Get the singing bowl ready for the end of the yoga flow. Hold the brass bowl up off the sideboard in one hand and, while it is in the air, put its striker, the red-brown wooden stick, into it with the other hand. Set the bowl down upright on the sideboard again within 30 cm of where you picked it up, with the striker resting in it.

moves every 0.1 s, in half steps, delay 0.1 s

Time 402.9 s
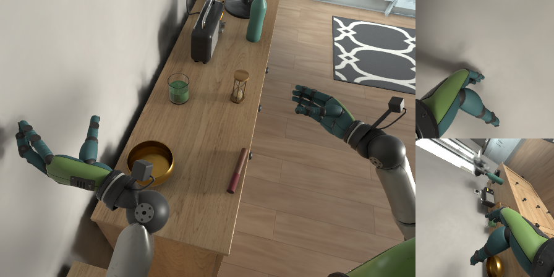C554 R565639381404493528524534591096t515488623i521606624m504606625r487607622l472604602e655698316 L442614338462493592588526539096t515512623i521394624m504394625r487393622l472396602e465662230

hold
Rm500498500
Ri498500500m500481499r500489501l500498501
Ri496500500m500456485r500458494l502476507
Ri495500500m502444462r502436467l506446496
Rm502457456r503448447l507438468
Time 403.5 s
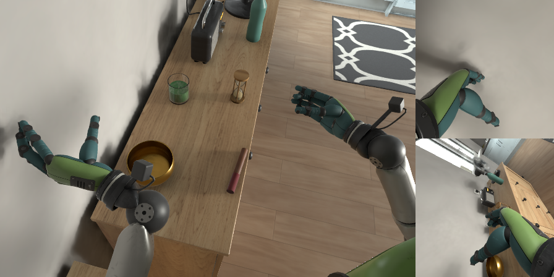C554 R565639381404493528524534591087t515488623i518605624m504574618r487579621l473591608e655698316 L442614338462493592588526539096t515512623i521394624m504394625r487393622l472396602e465662230

Ri498500500m502481468r502476454l504461454
Rm501495486r501496475l502487462
Rm500499494r500500493l500501483
Ri499499500m500500495r500500497l501500495 Lr500501500
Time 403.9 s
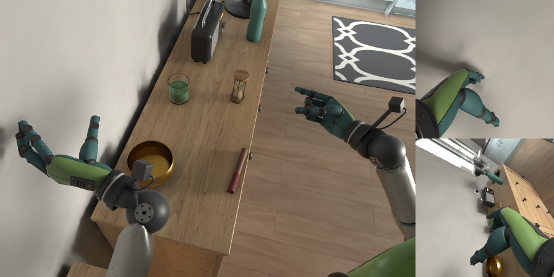C554 R565639381404493528524534591071t515488623i516605624m506543579r490540569l478539563e655698316 L442614338462493592588526539096t515512623i521394624m504394625r487393622l472396602e465662230

R497508501502494497500t500506501i499494501l501500498 L508506510495504504500t500494501i500506501m500506500r500506500l500504502
R490518501508486491500t500511501i500489501 L523514523490512513500t500489501i500511501m500512500r500512500l500509504
R486528503513480487500t500512501i500486501r500500499l500500499 L535520535485518517500t500489501i500512501m500512500r500512500
R482534503516476482500t500513500i500487500 L541526541481522519500t500488500i500512500m500512500r500512500
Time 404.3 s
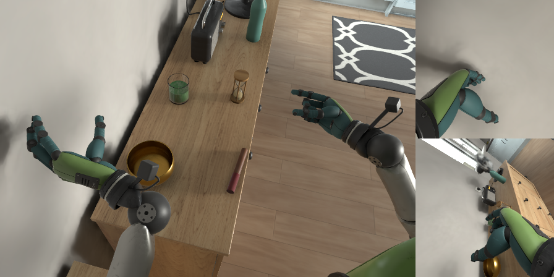C554 R564642381402496521519530594059t515496624i515596625m506544574r490540567l479539560e658697317 L446616342468495594589534532086t515504624i521403626m504402625r487402622l472402605e465661230

R481536505517474480500t500513500i500487500 L545526546481522524500t500488500i500511500m500512500r500512500l501505503
R481536505516472482500t500513500i500488500 L545526546481522524500t500488500i500511500m500512500r500512500l501510503
R481536505516472482500t500514500i500488500e556454546 L545526546479524523500t500487500i500511500m500512500r500512500l500514503
R482536503516474482500t500505500i500495500e548452548 L545526546479524523500t500489500i500512500m500512500r500512500l500516501
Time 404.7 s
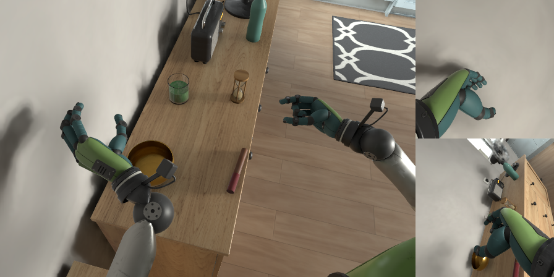C554 R559651381400509501502516599036t515511624i515580625m506544574r490540566l479539560e670691325 L456622352484506598585552511058t515490624i521417626m504417625r488417622l473411609e462656229

R480536502516474482500t501517498i502484498m500500497r500501498l500501498 L545526546479524523500t500490500i500505500m500505500r500505500l500511500
R479536504516472482500t500501500i500498500m501500500r500501500l501500500 L544526548480522521500t500498500i500505500m500505500r500505500l500504500
R481534505516472482500t500502500m500500501 L545528546480522521500t500498500i500503500m500503500l500502500
R481536505516474482500r500500501l500500501 L545530546479524523500t500498500m500502500
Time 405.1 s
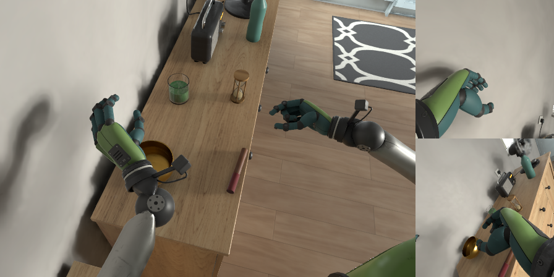C554 R554660381404524483483504599020t516522624i516570625m506543573r490541565l479539559e679680335 L467628362498519598575565488040t515481624i521426626m504425625r488425622l472423609e457647233

R480536502516474482500 L543532545479524523500t501488498i500507499m500504499
R480536502516474482500 L541534544479524523500t500498500i500502500m500501500l500501500
R481536505517472480500 L540540543479524523500i500499500
R482536503517472480500e494436552 L534546537480522521500
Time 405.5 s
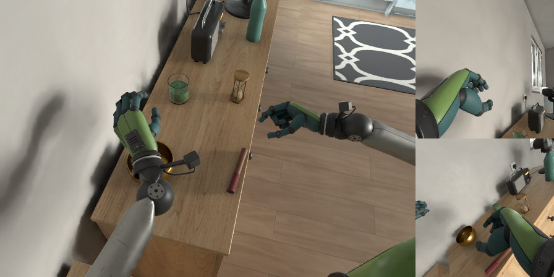C554 R550669381414540468464496593024t515520624i515574625m506544575r490541566l478539560e681668346 L477636372511535593558573465030t516475624i521431625m504429625r488427622l472425609e454644239

R480536502516474482500e487440548 L527556528479522523500m500499500
R480536502516474482500 L514560515481524524500t500501500
R480536502517472480500 L497562501479524523500
R481536500516474482500 L483560485480522521500e488452481
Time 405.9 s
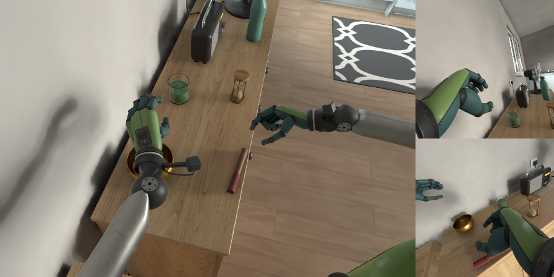C554 R547678381429556458444491583024t515520624i515574625m506544575r490541566l478539560e678656356 L482650377519551584537575445035t515478624i521428625m504428625r488427622l472425609e453644244

R482538499516474482500 L473556475482522522500
R480538498518472483500 L468558471479524523500
R482538499518472483500 L469556474479522523500
R484540500517474480500 L473556475479522523500
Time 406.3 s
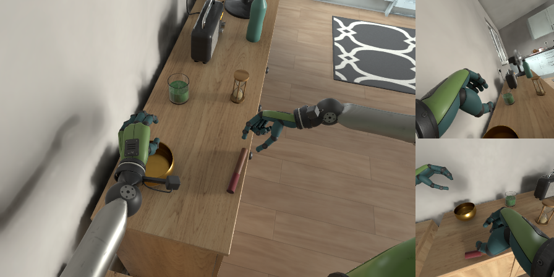C554 R543687381447571453428490568024t515520624i515574625m506544575r490541566l478539560e670652361 L476663371522567571514570430036t515478624i521428625m504427625r488427622l472425609e451635239

R484542500517474480500 L477560477480522521500
R482540499516474482500 L477562479480522521500
R484540500516474482500 L480566483479524523500
R487540499518474483500 L482564484479524523500
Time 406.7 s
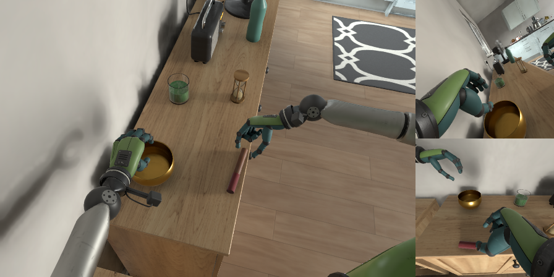C554 R541696381467583454414495551024t515520624i515574625m506544575r490541566l478539560e660652364 L471677366520580556490559420036t515478624i521428625m504427625r488427622l472425609e452635237

R488540497518474483500 L485566486483520520500
R488538497515476483500e454488510 L487566487486514515500e502520513
R491540499510484487500 L487564487492510509500e505522508
R493550500 L488558488497504505500e509532501
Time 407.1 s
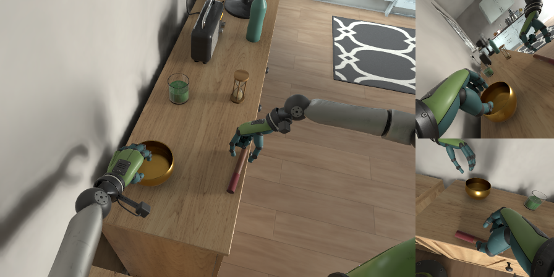C554 R539705381486591460406501534024t515520624i515574625m506544575r490541566l478539560e650651366 L467692362516589544472546416036t515478624i521428625m504427625r488427622l472425609e452639240

R496542500501498498500 L495544490
R497520498 L496520495
hold
hold
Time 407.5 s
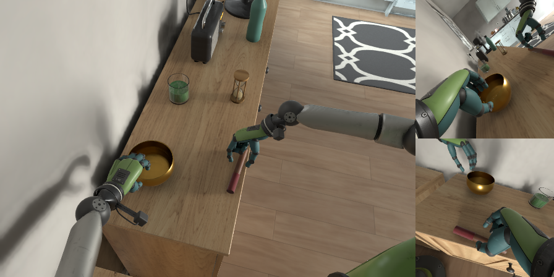C554 R538712380489591461405502532024t515520624i515574625m506544575r490541566l478539560e646653365 L466699361515589543470546416036t515478624i521428625m504427625r488427622l472425609e454645240

R502502501 L502502501
R502518501 L505518503
R503534499 L506536506
R501538498 L502542504
R502534501 L502540501
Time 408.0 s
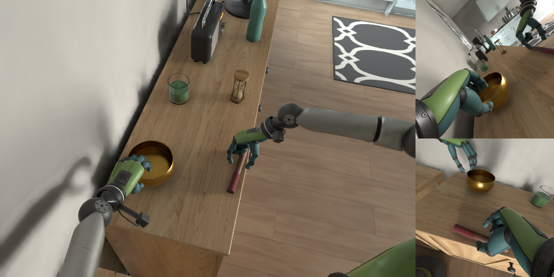C554 R538716380489591461405502532024t515520624i515574625m506544575r490541566l478539560e646655364 L466703361515589543471546416036t515478624i521428625m504427625r488427622l472425609e455648241

R500526500 L501534498
R500524500 L501530498
R500520500 L500524500
R500520500 L500522500
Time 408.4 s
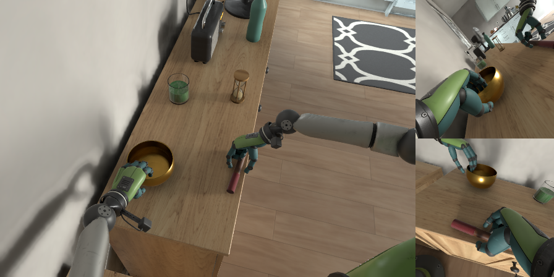C554 R538722380489591461405502532024t515520624i515574625m506544575r490541566l478539560e644659363 L467711361515589543471546416036t515478624i521428625m504427625r488427622l472425609e458655241

R500512500 L500514500
hold
hold
Ri499502500
Rt500503500i499499500 Lt500497500i500503500m500503500r500503500l500503500
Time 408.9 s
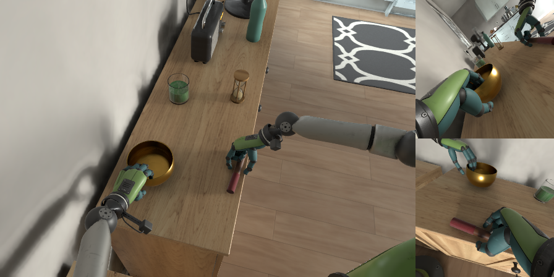C554 R538724381488591461405501532023t515520624i516573625m506544575r490541566l478539560e644660362 L467714361515589543471546416036t515478624i521428625m504427625r488427622l472425609e459657242

R501502498t500505500i500497500 Lt500495500i500505500m500505500r500505500l500505500
R503496499 Li500505500r500505500l500505500
Rt500499500i500497500 Lt500496500i500505500m500505500r500505500l500505500
Ri500497500 Lt500496500i500505500m500505500r500505500l500505500
R498500499500498500500i499497500 Lt500496500i500505500m500505500r500505500l500505500
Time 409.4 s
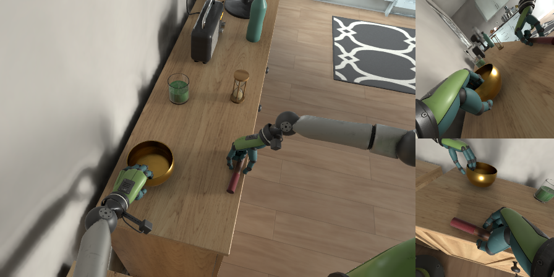C554 R539724380488591461405502532018t515524624i516570625m506544575r490541566l478539560e644660362 L467714361515589543471546416026t515474624i521433626m504433625r488432622l472430609e459657242

Lt500496500i500506500m500505500r500505500l500499500
Ri500497500 Lt500496500i500506500m500505500r500505500
Ri500496500 Lt500496500i500506500m500505500r500505500l500498500
Lt500496500i500506500m500505500r500505500
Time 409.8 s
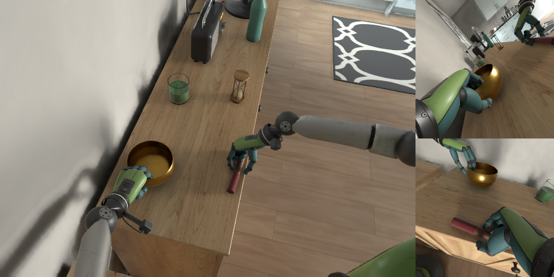C554 R538724380489591461405502531020t515521624i515568625m506543574r490541566l478539560e644660362 L467714362515589543470546416014t515469624i521440626m504439625r488439622l473431609e459657242

Ri500496500 Lt500496500i500501499m500505500r500505500
Ri500496500 Lt500496500i500500499m500505500r500505500
Ri500496500 Lt499495500m500505500r500505500
Ri500496500 Lt499497500m500505500r500502500
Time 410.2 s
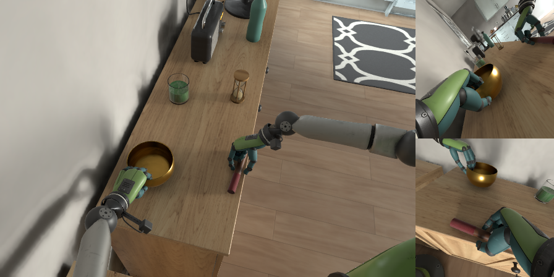C554 R538724380489591461405502531018t515521624i515563625m506543574r490541566l478539560e644660362 L467714361515589543471545416006t516465625i521442625m504445625r488444622l472431609e459657242

R500494500i501496500 L500496500t501487495i500507498m500502498r500503499l500501500
R497474501i501496500 L500480500t503474488i499514495m500505496r501506498
R493448503i501496500 L502462501500502500500t505465481i499519492m501507495r501507497l500502500e482466499
R481426505502496504500i500496500e496464519 L508446502500508500500t504468482m501508495r501507497l500502500
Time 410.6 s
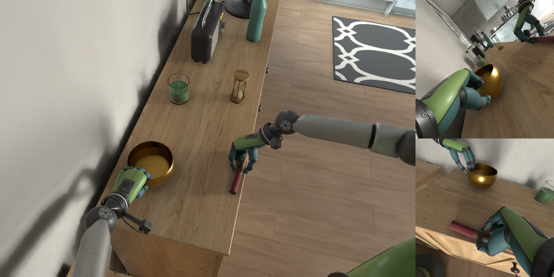C554 R538721380489591461405502531015t515521624i516559625m506544575r490541566l478539560e644659363 L467713361515589543470545416000t516461624i521444625m504448625r487446622l472431609e458656242

R467412508505492508500i500496500e484462518 L515440502503514499500t503467482m501508496r501507497l500502500
R455408508505488510500i500496500e470464515 L526448499503522499500l501503500
R450410509505486510500i501496500 L532458501503528499500
R446414512505486510500t500510499i501493498m500500499 L537466501504530498500
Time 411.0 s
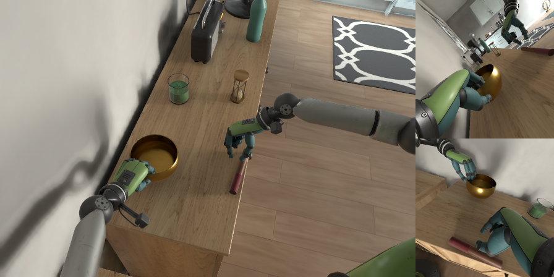C554 R531703382486592463404496526013t515521624i516554626m506544575r490541566l478539560e641651366 L470703361519590540462544419000t517460623i524445624m505449624r488447622l473433609e455649242

R442418514505488510500t502525494i504480490m500500497r500500497l501500498 L539474500504528498500
R437422516505488510500t500505500i500499500m501500500r500499500l501500500 L541480502503528499500
R432430515505488510500t499501501m500500501r500500501 L539482500503526499500
R430446516505488510500t500500502 L535484500502524497500
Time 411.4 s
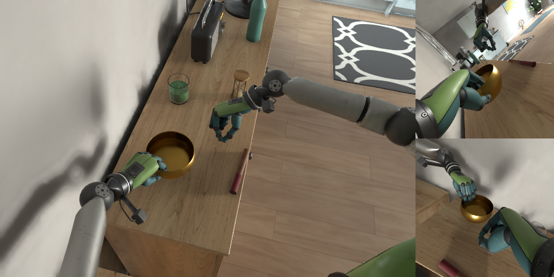C554 R518685385483592465402488516000t516533623i518544622m506544573r490540564l479539559e629644367 L479697361527590535445544430000t517460624i524445624m505450624r488447622l473435609e455651247

R430458516505490510500t500503501e415462486 L529486499502520497500
R438476514504492509500t500506500e422456483 L523488500503516499500t501467482i496517492m500506496r501507497l501502499
R446486512503494507500t500506500e426460479 L521488501503514499500
R467494508t500506500e454476484 L514490499
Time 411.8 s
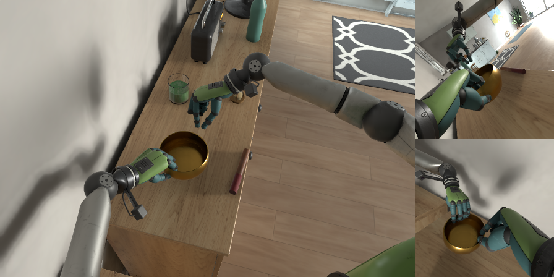C554 R503675389479592467402481507000t515533624i517550625m506544574r490540566l479539560e611636364 L486695361533590530434544439000t518461624i525446624m505450624r488447622l473435609e456654251

R489496503502500501500t500505500 L503494499504502498500m500505498l499500500
R502500501t500505500
Rt500505499i500496499 L500498500502500497500
Rt502519492i503481492m500500498r500500498l500500498 Lt499466482i492517492r501508496
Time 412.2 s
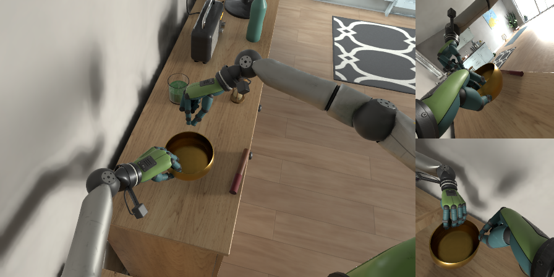C554 R499675389479592467402480506000t515539625i517551626m506544574r490540566l479539560e604633362 L488694361534589530432545442000t519461624i528447624m505450624r488447622l475435609e456654252

R506500501t502516493i503483493m500500497
R529504499499504502500t501507496i501493497m500500498r500500498
R557508495499508502500t500490500i498512501m500500501r500500501l500500501e593512535 Li500516493r500505497l499501500
R581516490497510501500t500479501i498523502m500500502e615512537
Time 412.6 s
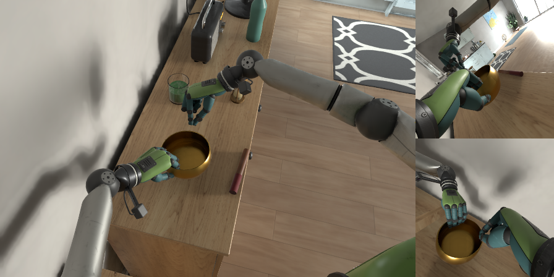C554 R501675389478592467402479507000t515540624i517550625m506544572r490540564l479539558e609635364 L487694361534589529433545442000t517460623i517445624m505450624r488450621l473435609e456654252

R588522486497512501500t500479501i498524501m500500502e619514528
R589532484497512501500e615520516
R581540481496512502500e602522506 Lt500469483l500501500
R573554479495512501500t500499500e588524497
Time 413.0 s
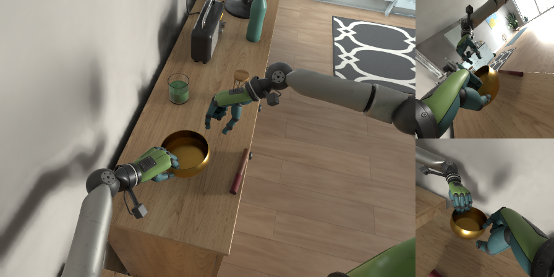C554 R520680387474591468404478516023t515520625i515573626m506544574r490540566l479539559e635638370 L488694361535589529433545442000t517460623i517445624m505450624r488450621l472436609e456654252

R567562478496512500500
R556572480497510501500
R546576486497510501500 Lt499469484i502517493r501503499l501501500
R537574490497510501500
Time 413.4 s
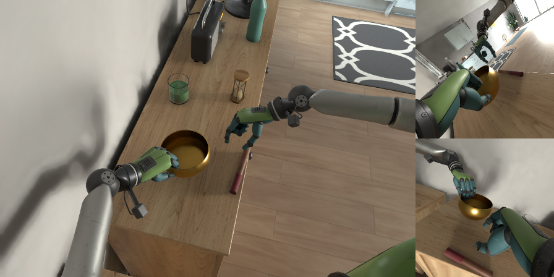C554 R535694383470590468406478526025t515519625i515575626m506544574r490540566l479539559e652644369 L488694361535589529433545442000t517460623i517445624m505450624r488450621l472436609e456654252

R527568493497510501500e524530484
R519560495e513528487 Li503518492l500501500
R514552497500502500500e506528487
R507530500e502516492
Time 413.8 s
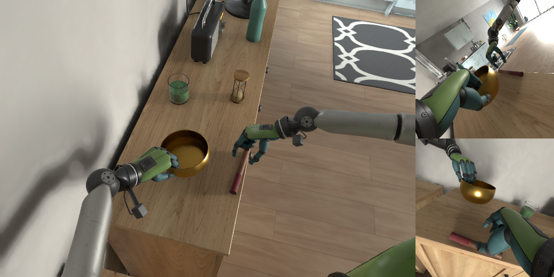C554 R541709381468589468408478532025t515519625i515575626m506544574r490540566l479539559e658651365 L488694361534589529433545442000t517459623i518445624m505450624r488450621l473437609e456654252

Lt498469483i498517492l500501500
hold
hold
hold
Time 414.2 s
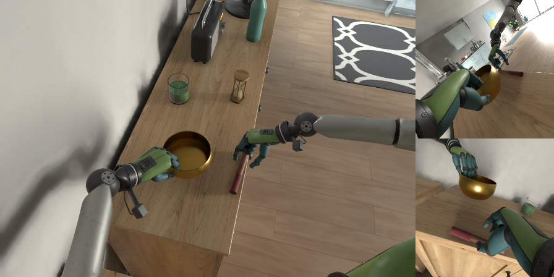C554 R542713381467589469408478532025t515519625i515575626m506544574r490540566l479539559e658653364 L488694361534589529433545442000t515460623i517445624m505449625r488448622l473438609e456654252

R494512494500498500500 Li503518492m500506496l500501500
R489524491500496500500
R491530495
R498530499 Lt498469484i498516493l500502500
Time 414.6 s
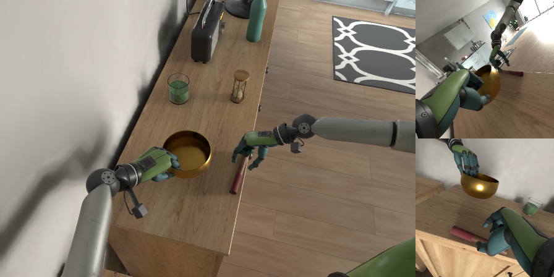C554 R541715380468589468408478531025t515519625i515575626m506544574r490540566l479539559e656655363 L488694361534589529433545442000t516460623i522445624m505449624r488448622l473438609e456654252

R500528500
R500522500
R496514502
R492508502
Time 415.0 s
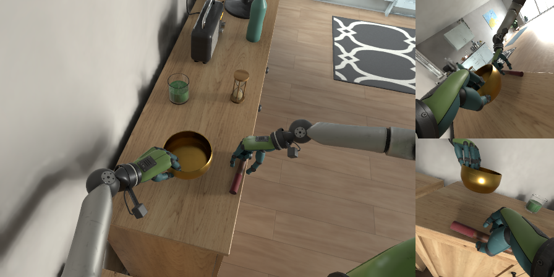C554 R540721380468589468407478531025t515519625i515575626m506544574r490540566l479539559e655660361 L488694361534589529433545442000t516461624i524446625m504450624r488448622l473438609e456654252

R487504502
R485502505
R484500507
R484502507 Lt499468483m500505497l500503499
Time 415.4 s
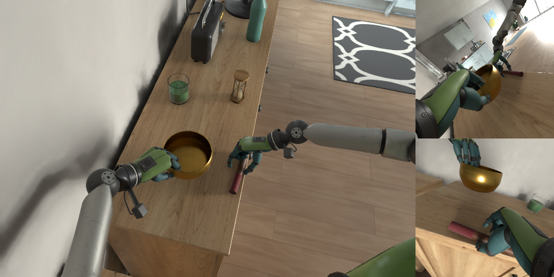C554 R538722380468589468407478531027t515517625i515575626m506544574r490540566l479539559e652661361 L488694361534589529433545442000t516461624i524446625m504450624r488448622l473438609e456654252

R486508503t499506499
R487512502t498510499
R491514499t497513499
Rt496517499
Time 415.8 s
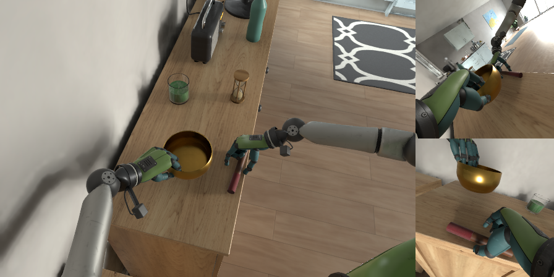C554 R536722382469589468407479531036t518509625i515575626m506544574r490540566l479539559e649661361 L488694361534589529433545442000t516461624i524446625m504450624r488448622l474439609e456654252

Rt495519498 L499496502
Rt495521498
Rt494523497 Li496517492m501504498
R499504495501500505500t494525497
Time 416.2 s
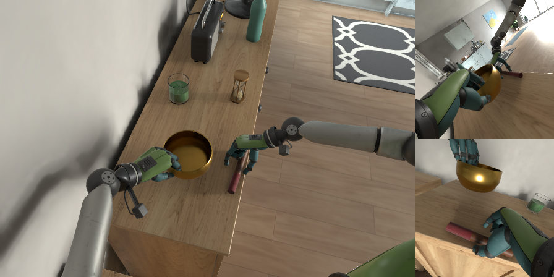C554 R536722382470590467407480531035t518509625i515575626m506544574r490540566l479539559e648660362 L488694361534589529433545442000t516461624i524446625m504450624r488448622l474439609e456654252

R501496494t494527496
R497494498t494526496
R496496500t500502500
R493498503t502488503 L501496498
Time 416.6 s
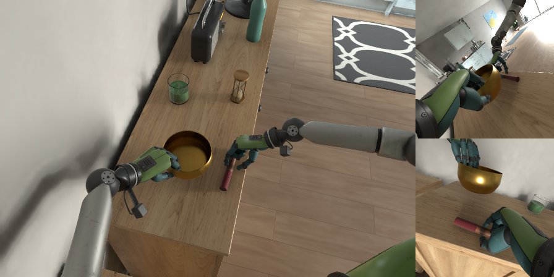C554 R535721381468589468407478530010t512535621i515575626m506544574r490540566l479539559e649661361 L488694361534589529433545442000t516461624i524446625m505449624r488448622l474439609e456654252

R491500504t503485503
R493506500e490500501
R498512499e493502500
R500510500
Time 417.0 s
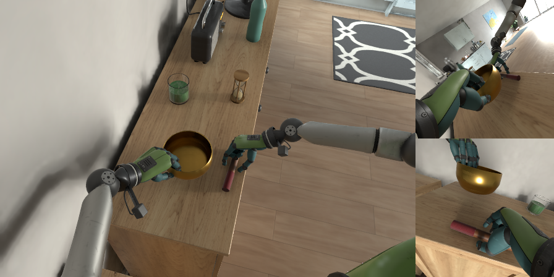C554 R534722381468589468407477530024t514520624i515575626m506544574r490540566l479539559e648661361 L488694361534589529433545442000t516461624i524446625m505449624r488448622l474439609e456654252

Rt500499500
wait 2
Rt499502500i500495499 Lt499469484i496518491r501506497l500503499
Rt499504500i500492499
hold
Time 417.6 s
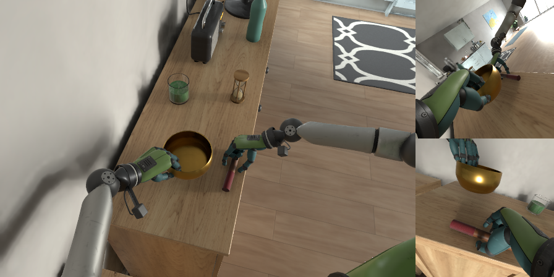C554 R534722382468589468407478530024t516520624i515574626m506544574r490540566l479539559e647661361 L488694361534589529433545442000t516460623i522445625m505449624r488448622l474439609e456654252

Li502517493r500504498l500501500
Rt499503500i500496500
hold
Rt499503500i500497500
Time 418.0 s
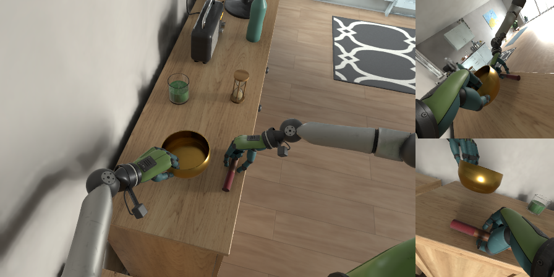C554 R534723382468589468407478530016t516524624i515568625m506544574r490540566l479539559e647661361 L488694361534589529433545442000t514460623i516445624m505449624r488450621l474441608e456654252

Rt499503500i500496500
Rt499503500
Rt499503500i501496500 Li503518492l499500500
Rt499501500i500499500
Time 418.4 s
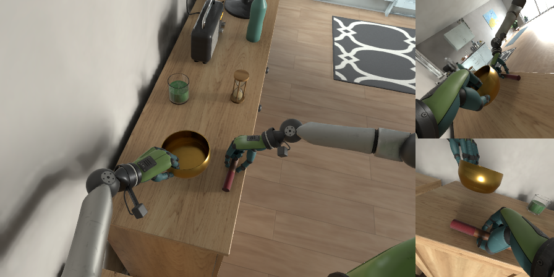C554 R534723382468589468407478530011t516527624i515564626m506544574r490540566l479539559e647661361 L488694361534589529433545442000t514460623i517445624m505449624r488450621l474441609e456654252

Rt500512497i502487496m500500499r500500499l500500499
Rt501526491i504474489m500500497r500500497l500500497 Li496516492l499502500
Rt503536484i507465481
R500496500t502528489i504472487m500500497r500500497l501501497
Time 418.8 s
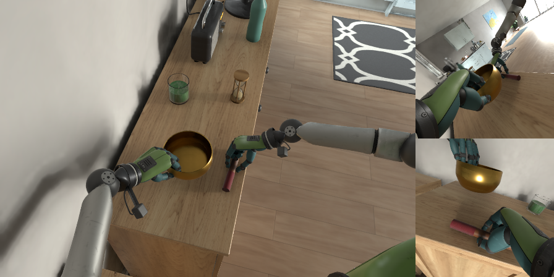C554 R534723382468589468407477530008t516529624i517561625m506544573r490540565l478540558e647661361 L488694361534589529433545442000t516461624i523446625m505450624r488448622l474439609e456654252

R500476500t502520493i499479491m500500497r500500497l501501498 Lt501469484i503518492
R500450500t504514496i501485495m500500497l501501498 L500496500
R500424500501504498500m500500497r500500497l500500498
R498408499501510498500m500500497l500500498e521422534
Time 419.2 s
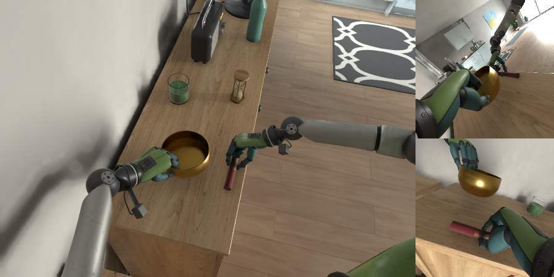C554 R534718382468589468408477531008t515529624i515561625m506544569r490540561l479541555e649658363 L488694361534589529433545442000t515460623i516445624m505449624r488450621l472441609e456654252

R497400501501512498500t502518495i503483494m500500497r500501497l500500498e519408535
R496402500502512497500t502521493i503480492m500500497l500501498e513408529
R487402499502514497500t502525491i504477490m500500497r500501498l500501498
R477404503502514497500t503528489i505473488 Li503519491l500502500
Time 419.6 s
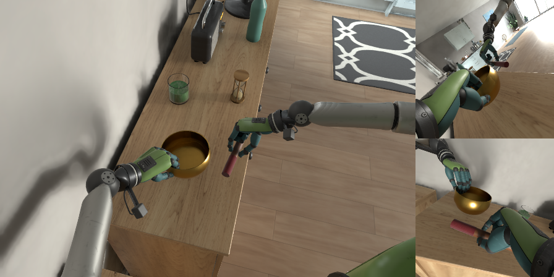C554 R533697382467590472410478538008t516529624i515561625m506544566r490541558l479541552e653640370 L488694361534589529433545442000t515460623i517445624m505449624r488450621l472441609e456654252

R456416511501514498500t504532486i506471485m500501498r499501499
R437432516501514498500t504535484i507468483
R429454518501514498500r499501499 Li501518492r500503499l500503499
R431472517502512497500t504534485r500501499
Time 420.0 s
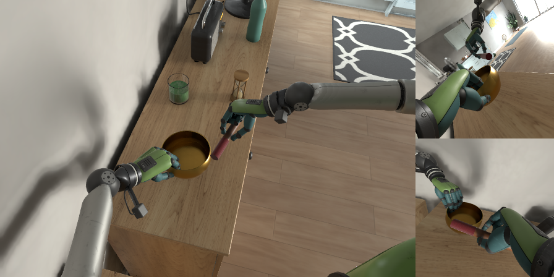C554 R524679384465591478414479547008t517530624i516561625m506545563r490542557l478542551e646626373 L488694361534589529433545442000t515461623i520445624m505449624r488449621l473441609e456654252

R439484517503510499500
R448492513503508499500e447490496 Li503520491r501503499
R470496507
R491498504
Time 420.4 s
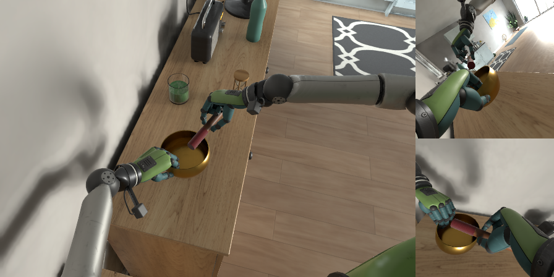C554 R511675388465592481418480553008t517530624i516561625m506545563r490543556l478542551e632623372 L488694361534589529433545441000t515460623i517445624m505449624r487450621l472443609e456654252

Lt499469484i500517492l499501500
hold
Li498516493r500504498l498502500
R492506498509496496500 Li496513494m499503499
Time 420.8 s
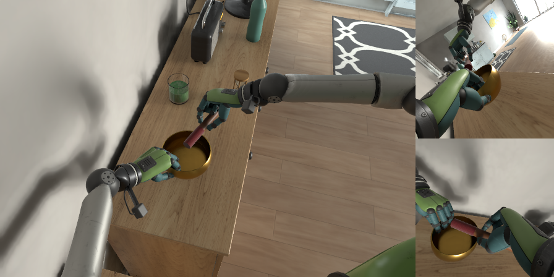C554 R509675388465592482418480553008t517530624i516561625m506545563r490543556l478542551e630623372 L488694361534589529433545442000t517461624i524446624m505450624r488449622l473441609e456654252

R484514495517490491500
R476520493521486489500 Li498516493l499504499
R475524492524484487500
R475524492527482486500
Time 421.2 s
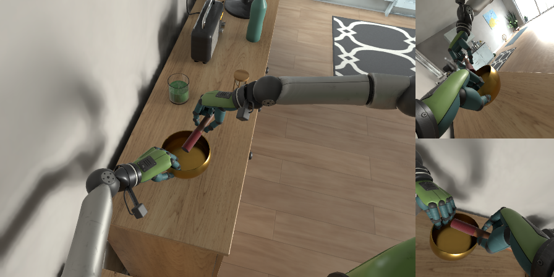C554 R506678388471595490414479546008t517530624i516561625m506545563r490543556l478542551e625622371 L488694361534589529433545442000t517461624i522445625m504450624r487450622l472442609e456654252

R476524490527482486500
R478524489526484488500
R481524489523486488500
R487520487521486489500 Lt496469484i495515493m501502499l500504499
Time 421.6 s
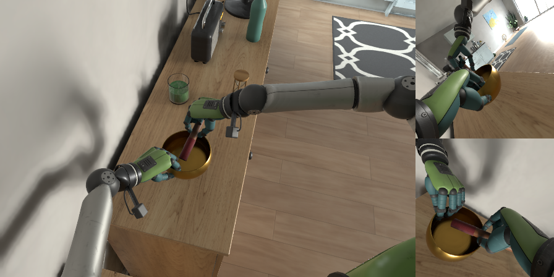C554 R501683386481598506406480529008t517530624i516561625m506545563r490543556l478542551e617622369 L488694361534589529433545442000t517461624i525446625m504451624r487450622l473442609e456654252

R491516488517488491500e485516493
R495512490513492494500e493524496
R495512492508496495500e495520497 Li499519491
R496512491504498498500e498520496
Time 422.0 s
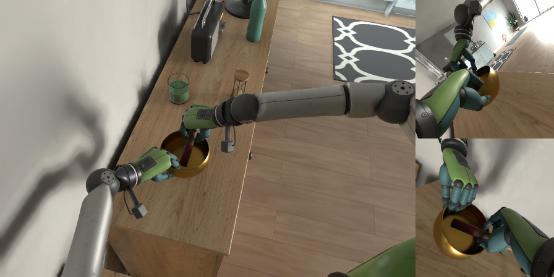C554 R499687384487597518403483519008t517530624i516561625m506545563r490543556l478542551e613624367 L488694361534589529433545442000t515460623i519445625m504450625r487450621l472444609e456654252

R496514491e499524497
R499516490e500526496 Li497516492
R499514490e500522496
R500510493 Lt495469484i495514493
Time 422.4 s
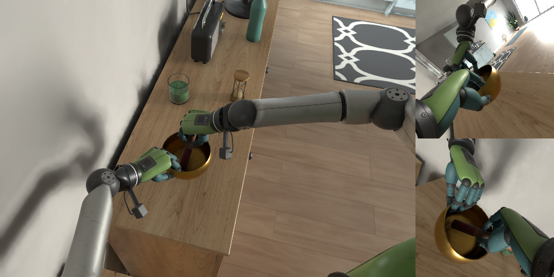C554 R498690382488597520403484517008t517530624i516561625m506545563r490543556l478542551e612629366 L488694361534589529433545441000t517462624i525446625m505451624r487450621l474443609e456654252

hold
hold
Li498518492
R500500500t502526490i505475489
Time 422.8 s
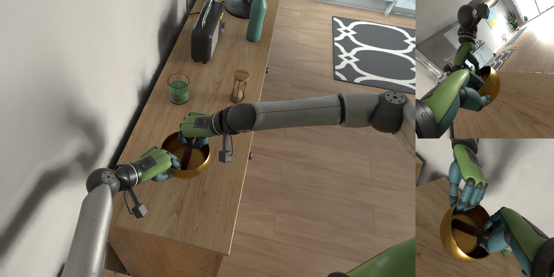C554 R498691382488597520403484518008t517530624i516561625m506545563r490543556l478542551e612631366 L488694361534589529432545441000t515461623i520445624m505450624r487450621l472443609e456654252

Rt500509497i501491497
Rt500499500i500501500 L500496500504500498500
Rt500499500i500501500
Rt500498500i500501500
Rt500498500i500501500
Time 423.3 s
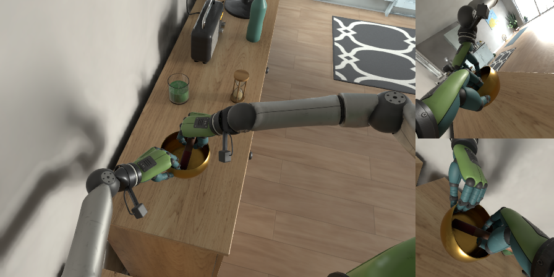C554 R498691382487597519403484518011t517528624i515563625m506545563r490543556l478542551e612631366 L488694361535589529433545442000t515461623i519445624m505450625r487450621l472443609e456654252

Rt500495500i500505500m500500502r500499501l500499501 Li500519491
Rt499493500i500510500r500497503l500499504
Ri500508500m500499507r500498506l500499503
Rt499497500m500500506r500499504l501499506 Lt497469485i497516493r501503499
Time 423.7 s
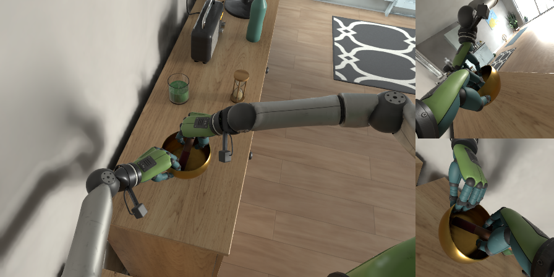C554 R498691382488597519403484518020t516522624i515570625m506545565r490541558l478540553e612631366 L488694361535589529433545442000t516462624i524446624m505450624r487450621l473442609e456654252

R500498500m500500506r500500503
R500484500t499500500m500500505r500500502l501499504e504506500
R501466498m500499504r500500502l500500502e508506502
R508452495m500500502r500500502e513492506
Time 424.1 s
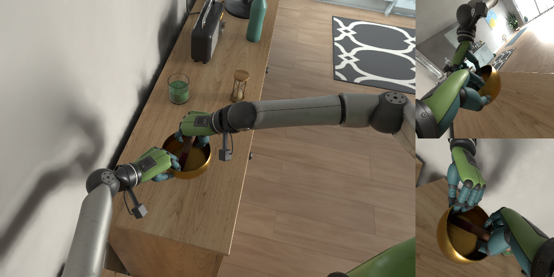C554 R498689382487597519403484518023t516520624i515573625m506544572r490540563l479539558e612631366 L488694361535589529433545442000t516462624i524446625m505450624r488450622l474442609e456654252

R514446492m500500501r500500502l500500501 L497496501
R529448487500502504500r500500502 L487500499503490499500
R544456482499504509500r500500502 L474504501504480500500
R554470477499506513500 L463508499503472502500
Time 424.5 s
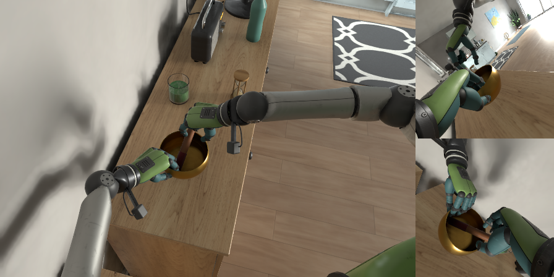C554 R503678380485597520404482519023t515520624i515573625m506544574r490540565l478539559e618628368 L486695361533589531436545438000t516462624i524446625m505450624r488450622l474442609e456654251

R558482474499506513500 L453512500503466502500
R559490472499506513500 L452514499503466502500t497469484i496516492m500501499e492472471
R562492472499508513500 L453514500503466502500e491472476
R560494473499506513500 L458518500502466504500e496482479
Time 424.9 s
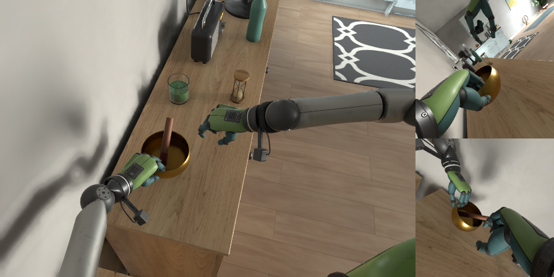C554 R515674374476595520407471524023t515520624i515573625m506544574r490540566l479539560e633631371 L475699361522590538452544424000t515461624i520446624m505450625r488450622l473442609e455649245

R554494477498506511500 L468524499502468504500i502519491l501504499
R548496478498506511500 L475530499503476502500
R545496480498504511500 L481532500503486502500
R539496482499504509500 L490526501
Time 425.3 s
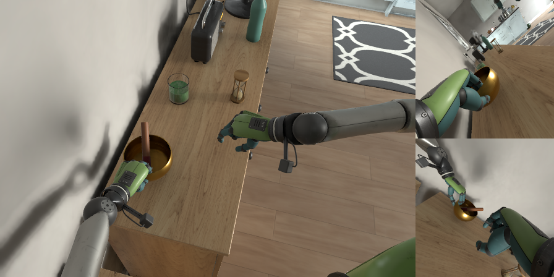C554 R527672369468593520411463528023t515520624i515573625m506544574r490540566l479539560e647638371 L468705361512590542468543416000t513461623i517445624m504449625r488451621l472444609e454647242

R534496483499504506500 L496522500504498500500
R521498489 L497518501
L499516502503500502500t500470485i502520490r500502499l500504499
R500500500500500500500 L502514501
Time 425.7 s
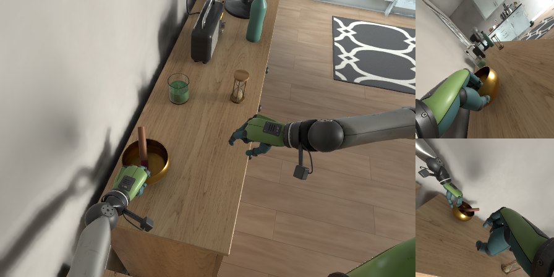C554 R533671366464591520414460530023t515520624i515573625m506544574r490540566l479539560e655641369 L466711361511590542469543415000t513461623i517445624m504449625r488451621l472444609e456652242

L501512498
L501506498i499517492r500501499l499504499
hold
hold
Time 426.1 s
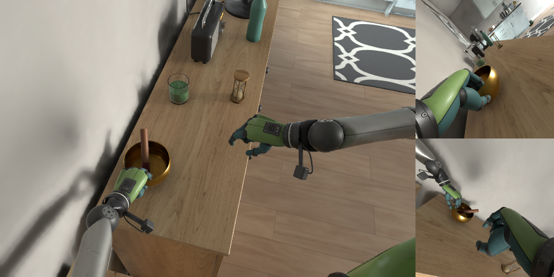C554 R533671366464591520414460530023t515520624i515573625m506544574r490540566l479539560e655641369 L466713361511590542468543416000t515461624i521446624m504450624r488450622l473444609e457654242

L502502501500500500500t499484494i499509497m500501500r500501500l499502499
Lt500501500i501500500m500501500r500500501l501500500
Li501499500m500499500r500499500l500499500
Lt500502500i501499500m500498500r500498500l500498500
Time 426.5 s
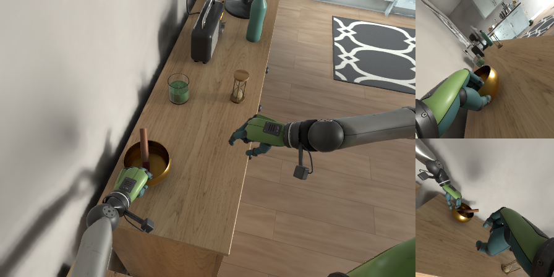C554 R533671366464591520414460530023t515520624i515573625m506544574r490540566l479539560e655641369 L466713362511590542469543415001t516462624i521444625m504449625r487449622l474443609e457654242

Lt499502500i500499500m500497500r500497500l500498500
Lt499503500i500499499m500497500r500497500l500498500
Lt499509500i500492499m500488500r500489500l499490500
Lt499513500i500484499m500488500r500485500l500490500
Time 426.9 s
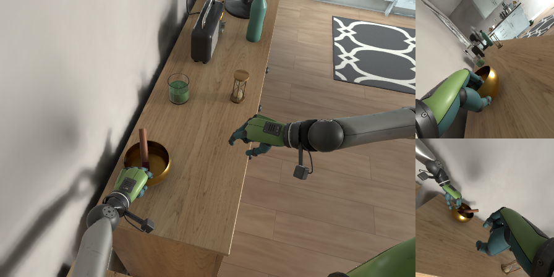C554 R532671366464591520414460530023t515520624i515573625m506544574r490540566l479539560e655641369 L466713362511590542469543415006t516465624i522441625m504446625r487446622l474441609e457654242

Li499482499m500486500r500488500
Li499492501m500491501r500491500l499492500
Li499501501r500494500
Li500505501l499496500
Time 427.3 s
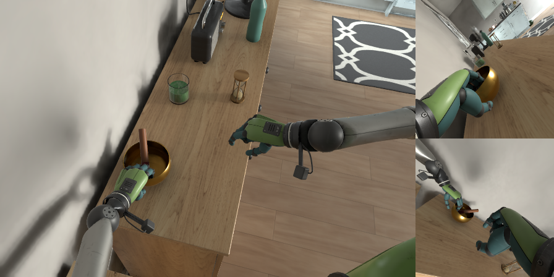C554 R532671366464591520414460530023t515520624i515573625m506544574r490540566l479539560e655641369 L467714361511590542468543416034t515477624i521425625m504431625r487432622l473429609e458655242

L499484502
L499454502
L502428497500504500500
L506418490500512500500
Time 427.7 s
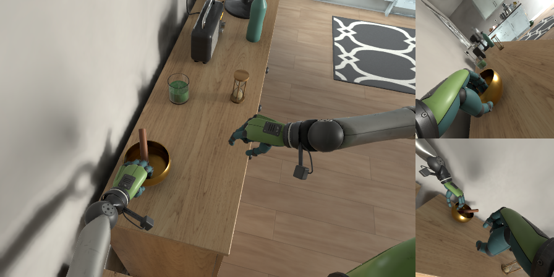C554 R532671366464591520414460530023t515520624i515573625m506544574r490540566l479539560e655641369 L467707361511590542468543416033t515478624i521429625m504430626r487428622l473427609e456651242

L511426478500522500500e485448486
L518440462500530500500
L526456453500534500500
L530466450498534499500
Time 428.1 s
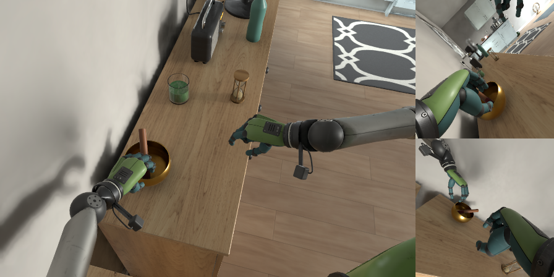C554 R533671366464591520414460530023t515520624i515573625m506544574r490540566l479539560e655641369 L470692355517590540453543423033t515478624i521429625m504430626r487428622l473427609e453639238

L526474453498532499500
L522480460501526498500
L516486470501518498500
Le500498496
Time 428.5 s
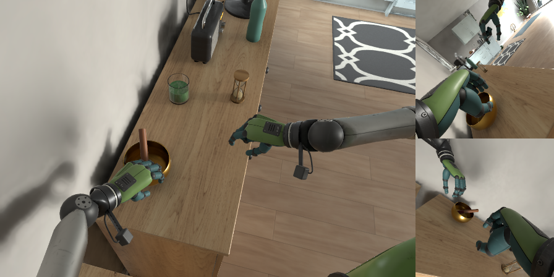C554 R533671366464591520414460530023t515520624i515573625m506544574r490540566l479539560e655641369 L476686345526590535438544435033t515478624i521429625m504430626r487428622l473427609e452632234

hold
L500500500
hold
hold
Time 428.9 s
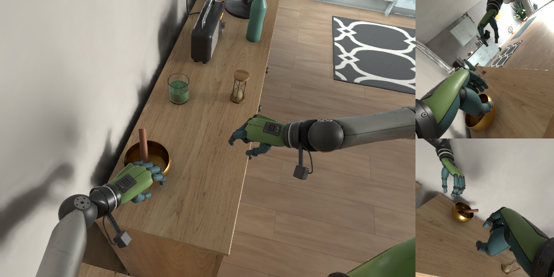C554 R533671366464591520414460530023t515520624i515573625m506544574r490540566l479539560e655641369 L477686344527590535437544436033t515478624i521429625m504430626r487428622l473427609e452632234

hold
hold
hold
hold
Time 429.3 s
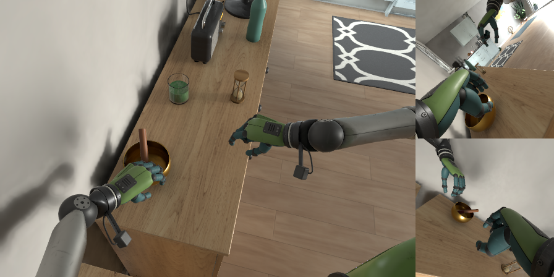C554 R533671366464591520414460530023t515520624i515573625m506544574r490540566l479539560e655641369 L477686344527590535437544436033t515478624i521429625m504430626r487428622l473427609e452632234

hold
hold
hold
hold
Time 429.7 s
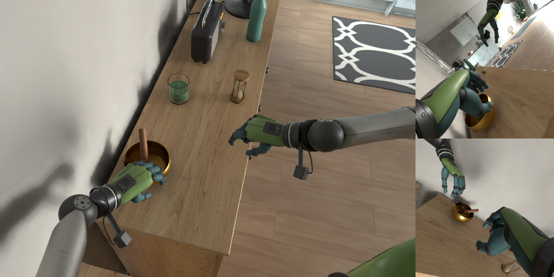C554 R532671366464591520414460530023t515520624i515573625m506544574r490540566l479539560e655641369 L477686344527590535437544436033t515478624i521429625m504430626r487428622l473427609e452632234

done
